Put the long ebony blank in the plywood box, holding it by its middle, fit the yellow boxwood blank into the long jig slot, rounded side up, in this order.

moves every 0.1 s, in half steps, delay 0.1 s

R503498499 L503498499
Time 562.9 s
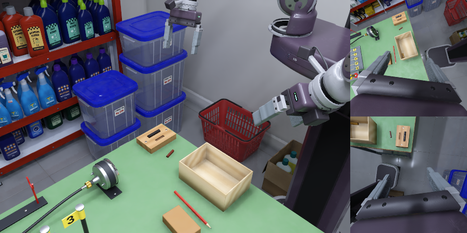C538 R506623501485594470413502549094e551511505 L557612390460581544591528531094e612509388

R499500496
R494504487500502500500
R484514472500504500500 L504498501
R473524453499506502500
R462534437499508502500
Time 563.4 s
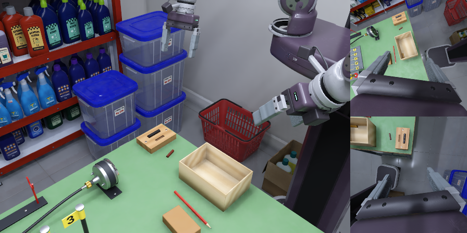C538 R502626495484594470414502551094e547513502 L557612390461581544591527531094e612509388

R457540427499508502487 L503500499
R454544423501510503500
R454548423501512503468
R457552427499512502500
R458556429499512502473
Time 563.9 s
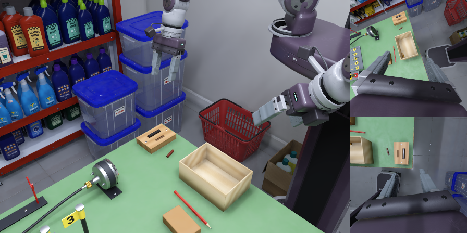C538 R489639476482594473419501559057e535524491 L557612390461581544591527531094e612509388

R457560433499514504500
R458564435499516504492
R466566444499516502500
R475564456499516502500
R482552471499512504500
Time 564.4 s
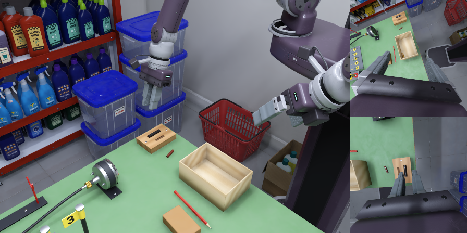C538 R479657460478594476428501569022e525541479 L557612390461581544591527531094e612509388

R491534484499508504500
R496516492
R501504498499502502500
hold
hold
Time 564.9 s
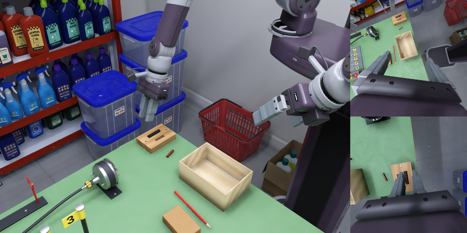C538 R478662458476594476430500572022e524546478 L557612390461581544591527531094e612509388

R503498499
hold
hold
R504496499
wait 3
R504504499
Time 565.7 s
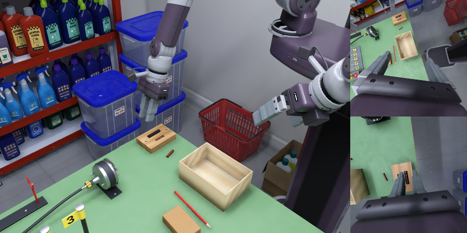C538 R478662458475594476431500572022e524546478 L557612390461581544591527531094e612509388

R509514499
R514528496500502500500
R516540495
R518546496
R518544496
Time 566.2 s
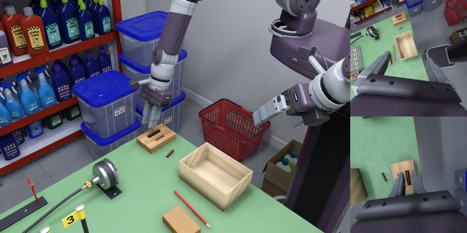C538 R481671457476594476431500572022e526554477 L557612390461581544591527531094e612509388

R511532497
R506520500
R502512501
R502506501
R502504501
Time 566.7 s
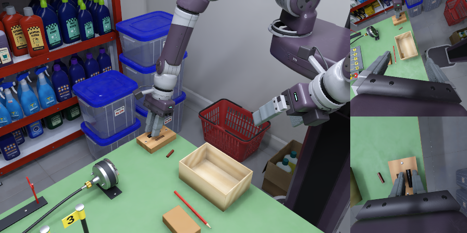C538 R482677456476594476431500573022e526560476 L557612390461581544591527531094e612509388

hold
hold
R503500499502500501486
hold
hold
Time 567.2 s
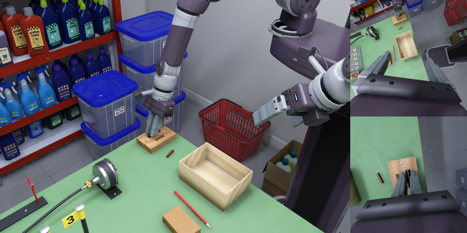C538 R482677456475594477431499573011e526560476 L557612390461581544591527531094e612509388

hold
R504506501
hold
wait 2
R504502501498500499514
R504498501
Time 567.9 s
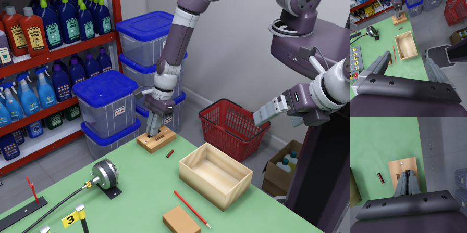C538 R482676456475594477431500573013e526559476 L557612389461581544591527531094e612509388

R502496501
hold
hold
hold
hold
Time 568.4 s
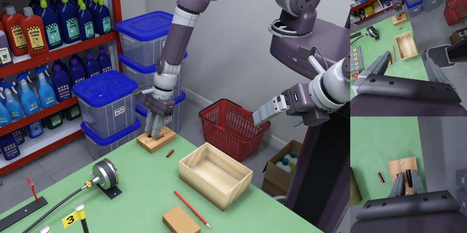C538 R482676456475594476431500573022e527559476 L557612390461581544591527531094e612509388

hold
R503502499
R503504499
R503504499
R503504499
hold
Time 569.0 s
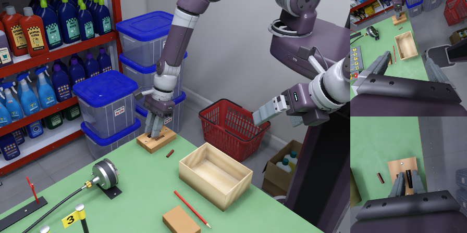C538 R482677456475594476431500573022e526560476 L557612390461581544591527531094e612509388

hold
hold
R502502501500500500486
hold
L502498501
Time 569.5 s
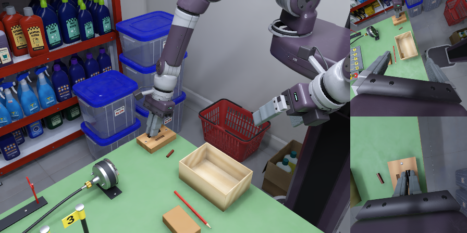C538 R482677456475594477431500573011e526560476 L557612390461581544591527531094e612509388

R504502499500500500496
hold
R504502499500500500504
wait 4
R504492499
R504480499500496500500
R505460497500486500500
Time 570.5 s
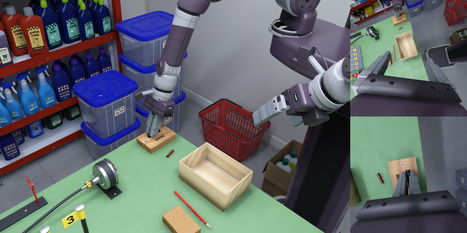C538 R482676456475594477431499572008e527558476 L557612390461581544591527531094e612509388

R505446497500474500503
R505450497500474500500
hold
R502494501501496498500
hold
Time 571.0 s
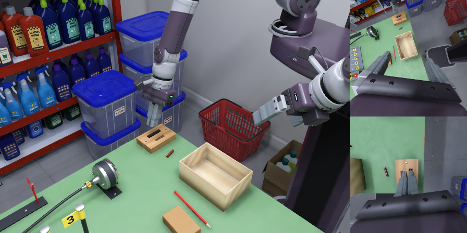C538 R483667456479594473421499561005e526550477 L557612390461581544591527531094e612509388

hold
R502506501500506500517
R501514503500512500500
R501526503500518500500
R501534504499524502500
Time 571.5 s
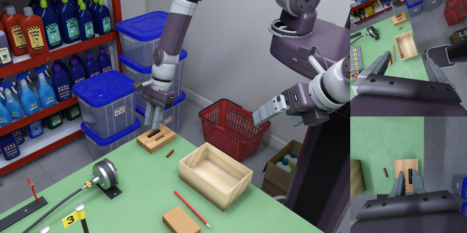C538 R482669456478594475424500565022e525553477 L557612390461581544591527531094e612509388

R501534503499518502500
R502524501499508502500
R502514501
R502506501
R502504501
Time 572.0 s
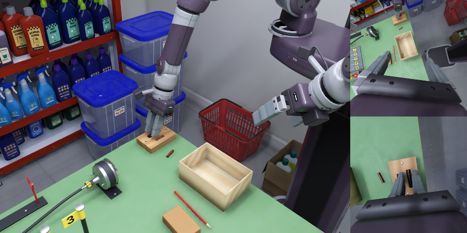C538 R482677456475594476431500572022e527560476 L557612390461581544591527531094e612509388

R502502501
hold
R503502499
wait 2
R503502499500500500486
hold
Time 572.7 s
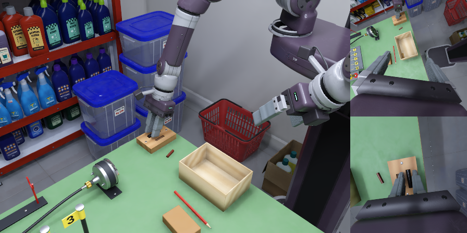C538 R482677456475594477431500572022e527560476 L557612390461581544591527531094e612509388

hold
hold
hold
R502502501500500500496
R502502501500500500504
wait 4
R503492499
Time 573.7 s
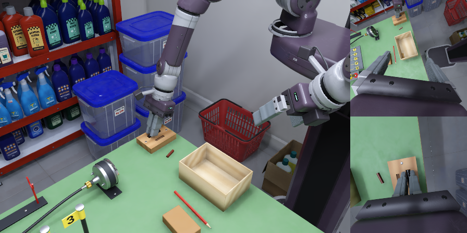C538 R482677456475594477431500573011e527560476 L557612390461581544591527531094e612509388

R503480499500496500500
R503458499500484500500
R507444498500474500500
R509438497500466500500
R515442492501462498500
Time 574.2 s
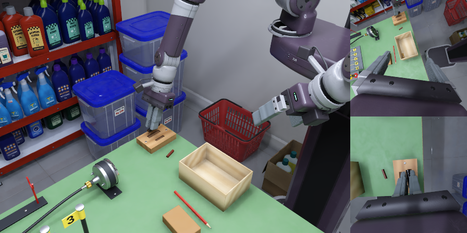C538 R483667456478594473420499560011e526550477 L557612390461581544591527531094e612509388

R522452484501462498500
R534466473499462497500
R544480464498462499500
R552492458500462500500
R558498454500460500500
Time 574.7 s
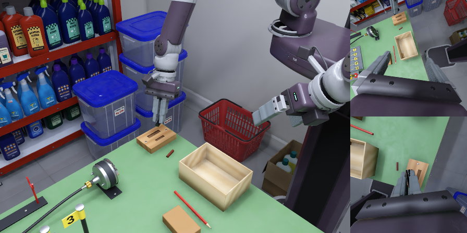C538 R491659448489594468404499529011e529543475 L557612390461581544591527531094e612509388

R560498453501462498500
R560498453499462497500
R559500455498462499500
R558500454498462499500
R558498454500462500500
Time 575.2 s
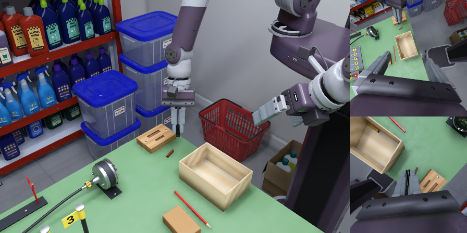C538 R507659435502594466400500494011e533542466 L557612390461581544591527531094e612509388

R558500454500462500500
R558500454498462499500
R559500456498462499500
R559498456500462500500
R557498456501462498500
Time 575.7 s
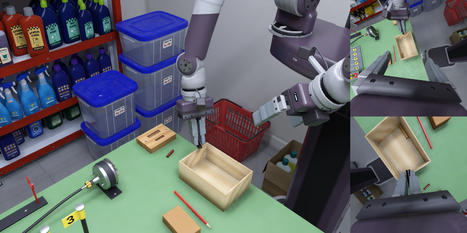C538 R522660423513594469409499460011e538542457 L557612390461581544591527531094e612509388

R557500456499462497500
R556500458498464499500
R551498460498466499500
R539498471500474500500
R525498481500482500500
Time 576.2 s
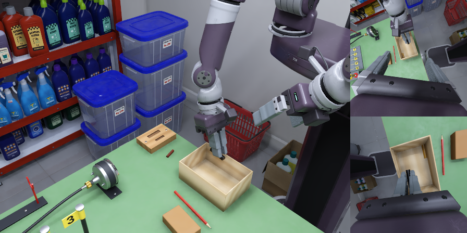C538 R535660412523594475426500433011e544543447 L557612389461581544591527531094e612509388

R513498492
hold
hold
hold
hold
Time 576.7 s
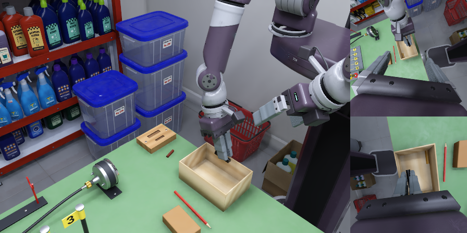C538 R537660411524594476428500431011e545543446 L557612389461581544591527531094e612509388

hold
R499500502
R499500504
hold
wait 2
R502506501
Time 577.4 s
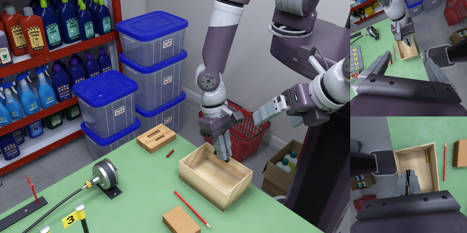C538 R536660411524594476428500431011e544543446 L557612389461581544591527531094e612509388

R502518501
R502538501
R500556500
R498564499
R500562500
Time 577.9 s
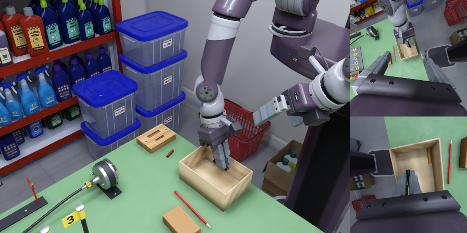C538 R536672411524594476428501431011e542553444 L557612389461581544591528531094e612509388

R500548500
R501532503
R501520503
R500512500
R502506501
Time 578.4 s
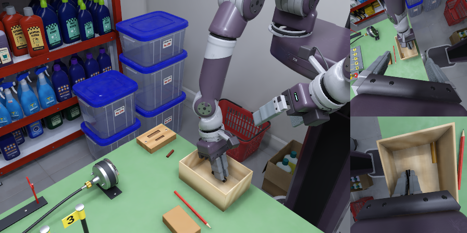C538 R536680411524594476428500431011e541561443 L557612390461581544591528531094e612509388

hold
hold
hold
R501498503500500500511
hold
hold
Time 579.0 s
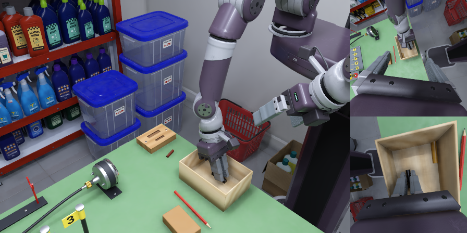C538 R536681411524594476428500431022e541562443 L557612389461580544591527531094e612509388

hold
R502494501
R502484501
R501478490497500501500
R500478468495500503500
R501484448494500506500
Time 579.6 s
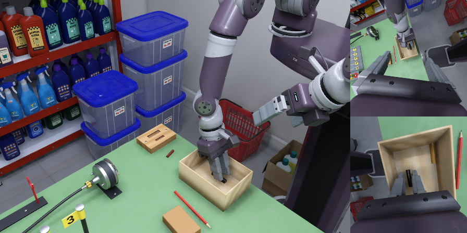C538 R536678409523594475428499431022e542559442 L557612390461581544591527531094e612509388

R501492435493498508500
R500500437494498506500
R498504444494500506500
R498508461
R496512480
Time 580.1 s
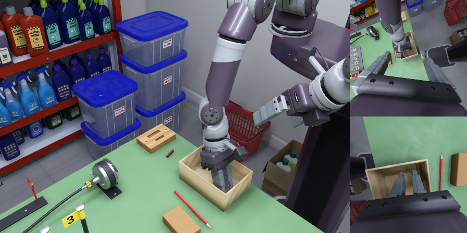C538 R535677393518594470429491431022e546562436 L557612389461581544591527531094e612509388

R497514495
R497510501
R499506502
hold
hold
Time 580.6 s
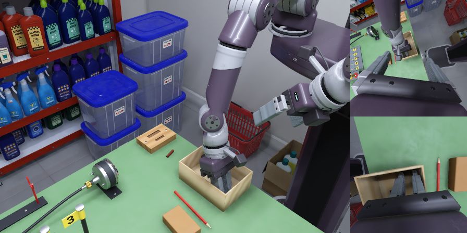C538 R535680392518594469429491431022e546564435 L557612390461580544591528531094e612509388

hold
R503502505
R503502509501500498500
R504502514503500497500
R506502515
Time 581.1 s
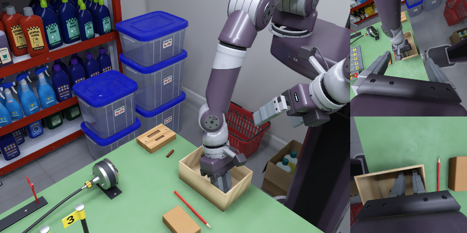C538 R535680393518594470429491431022e545564435 L557612389461580544591527531094e612509388

R506502515503500497500
R506502515504500495500
R506502515
R506502515505500497500
R505502516505500497500
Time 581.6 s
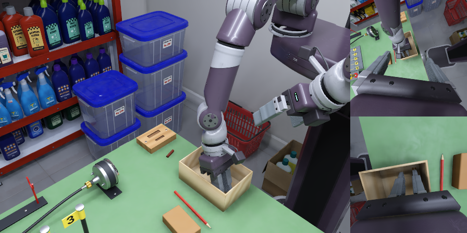C538 R535679395520594472428495430022e545563436 L557612389461580544591527531094e612509388

R505502516504500495500
R506502515504500495500
R506502515
R506502515503500497500
R506502515503500497500
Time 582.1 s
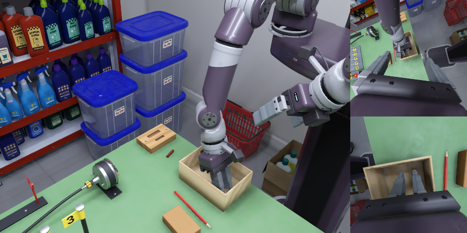C538 R536679398523594474428498430022e544563437 L557612389461580544591527531094e612509388

R505496510
R503490505503500499500
R496486492
R491486484
R491492484
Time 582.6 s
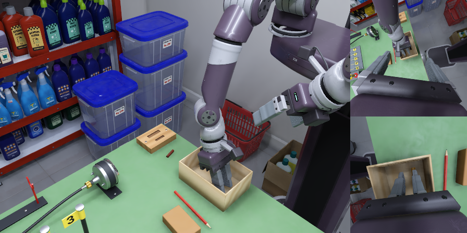C538 R535677397524594475428500430022e543561436 L557612389461580544591527531094e612509388

R492496487
hold
hold
hold
R499504502
R497510501
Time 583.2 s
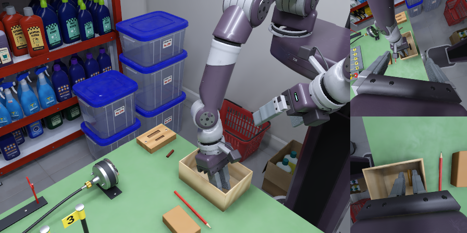C538 R534677395524594475428500430022e543562435 L557612389461580544591527531094e612509388

R497512501500502500500
R499512502
R502510501
R502508501
hold
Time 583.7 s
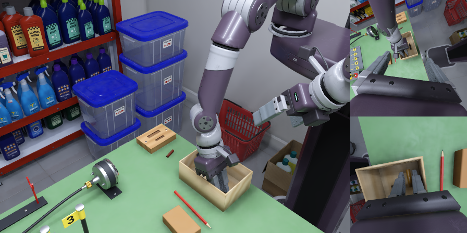C538 R534680395524594475428500431022e542566435 L557612389461580544591527531094e612509388

hold
hold
R501498503500500500486
hold
hold
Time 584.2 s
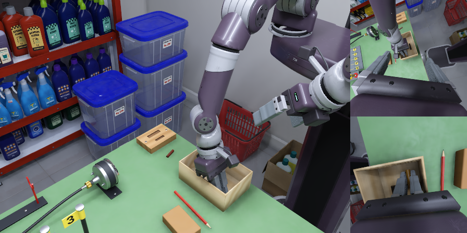C538 R533681395524594475428500431011e542566435 L557612389461580544591527531094e612509388

hold
R502492501500500500494
R502480501500500500494
R502458501500502500500
R501432503500506500500
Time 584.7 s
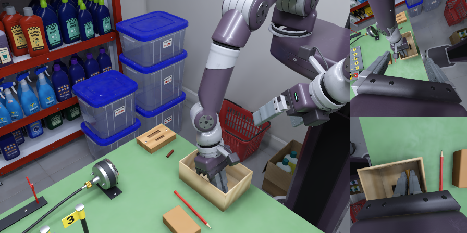C538 R533677395523594475427500431011e543562435 L557612389461580544591527531094e612509388

R495418509500512500500
R487418521500518500500
R473438535502526501500
R458470551502534501500
R449492563502536501500
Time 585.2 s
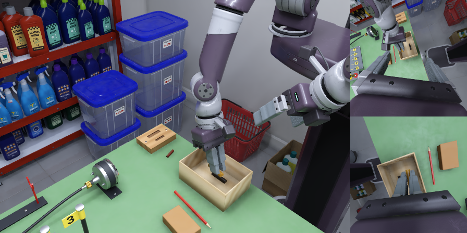C538 R528660402517594471415499447011e542545443 L557612389461580544591527531094e612509388

R446500566502538501500
R446498566503538503500
R448500567503538503500
R448498567501538503500
R448500567501538503500
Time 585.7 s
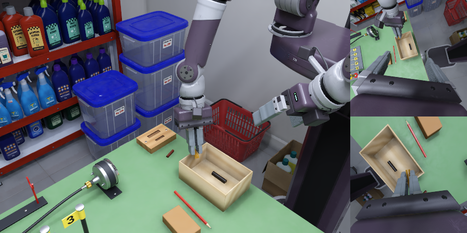C538 R513660419505595468402499479011e536543455 L557612389461580544591527531094e612509388

R448500567503538503500
R446500566503538503500
R446498566501538503500
R448498567501538503500
R448500567503538503500
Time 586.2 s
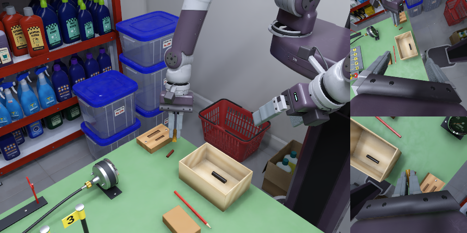C538 R499660437493595469401497514011e532543466 L557612390461580544591527531094e612509388

R448500567503538503500
R449500563501538503500
R455506559501538503500
R463516549503538503500
R471526537503538503500
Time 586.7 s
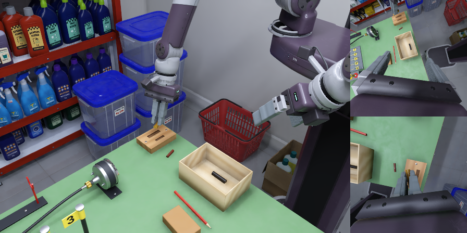C538 R486662453482595475412495547011e527545475 L557612390461581544591527531094e612509388

R479536525503538503500
R489546515501538503500
R496544507501532503500
R501534503501522503500
R504520501501512503500
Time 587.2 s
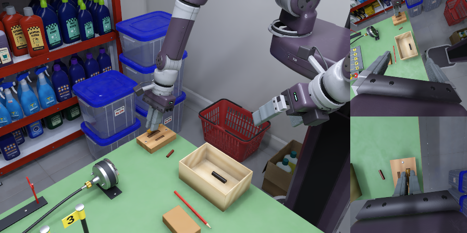C538 R482673457474595483430494571011e527555474 L557612390461581544591527531094e612509388

hold
hold
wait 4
R503498499
hold
hold
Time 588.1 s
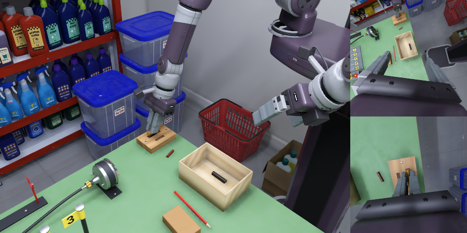C538 R482674457473595484431493572011e528556474 L557612390461581544591527531094e612509388

hold
R503502503502502501500
R505508504503502499500
R506508502504500499500
R502506501
R502506501
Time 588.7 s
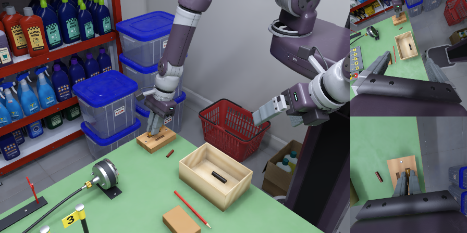C538 R483676457474595486431492572011e527558473 L557612390461581544591527531094e612509388

hold
R504500499
R505500497
R503500497498500499500
R501500496496500499500
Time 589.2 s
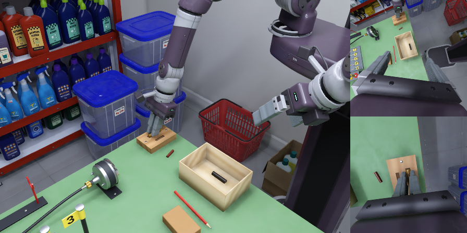C538 R483677457474595486431492572011e527558473 L557612390461581544591527531094e612509388

R500500494494500500500
R500500494492500499500
R501500496488500498500
R501500498486500497500
R503498499490502499500
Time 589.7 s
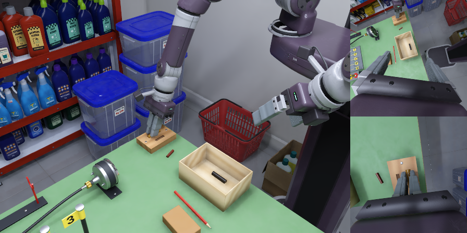C538 R482677456475594478431499573011e527560476 L557612390461581544591527531094e612509388

R504498501
hold
hold
hold
R503498499500500500515
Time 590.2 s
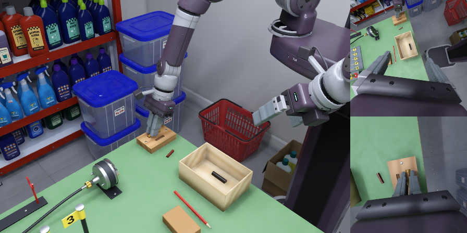C538 R482677456475594477432500573011e527560476 L557612390461581544591527531094e612509388

hold
hold
R502500501
R502496501
R502488501
R502474501
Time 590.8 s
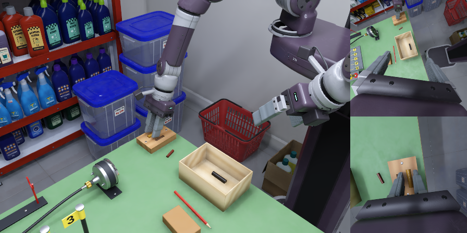C538 R482677456475594477432500573026e527559476 L557612390461581544591527531094e612509388

R502454501498500506500
R502432501496500513513
R511414504492500523500
R527410509490500528527
R537432510491500527500e601476525
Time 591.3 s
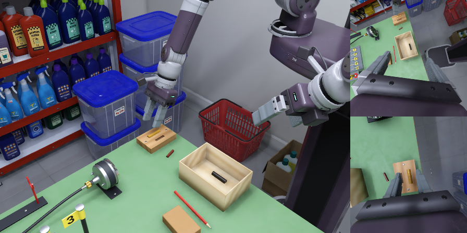C538 R483661457464589473432494573054e545549481 L556612390461581544591527531094e612509388

R540456511493500521500e563476515
R538468513494500517500e528466510 Le500500500
R537468515496500518522e520462509 Le502502501
R545464517495500522500e527464513
R552462522494500523506e529468514
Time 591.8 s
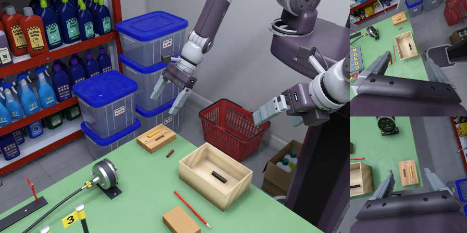C538 R493649460447579468434486574088e557540484 L556612390461581544591527531094e612509388

R542468518496500520500e521478511
R526480511498500512500e511488506
R511492504499500504500e503496503
Re499498502
hold
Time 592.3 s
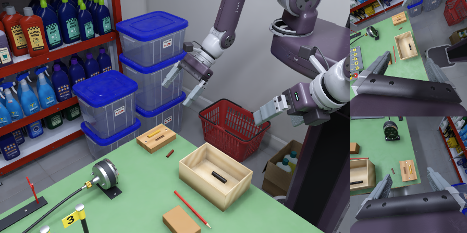C538 R501643463438571466436480574094e560537486 L557612390461581544591527531094e612509388

hold
hold
hold
hold
hold
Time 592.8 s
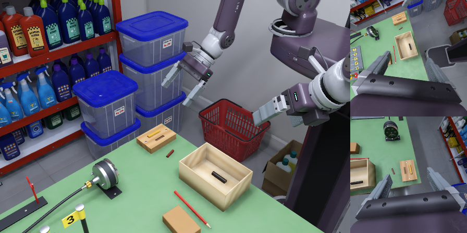C538 R501643463439571466436480574094e560537486 L557612390461581544591527531094e612509388

R502498501
hold
hold
hold
hold
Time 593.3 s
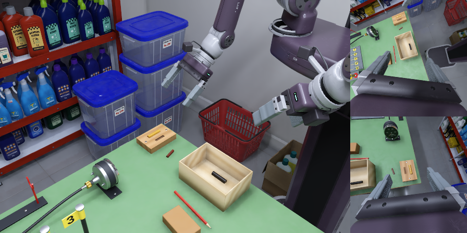C538 R501643463439571466436480574094e560537486 L557612390461581544591527531094e612509388

hold
hold
hold
hold
hold
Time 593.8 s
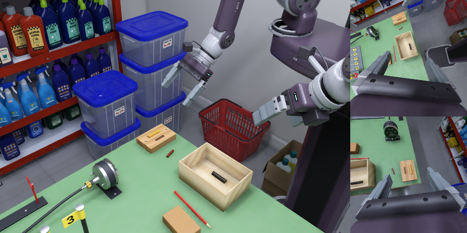C538 R501643463439571466436480574094e560537486 L557612390461581544591527531094e612509388

done
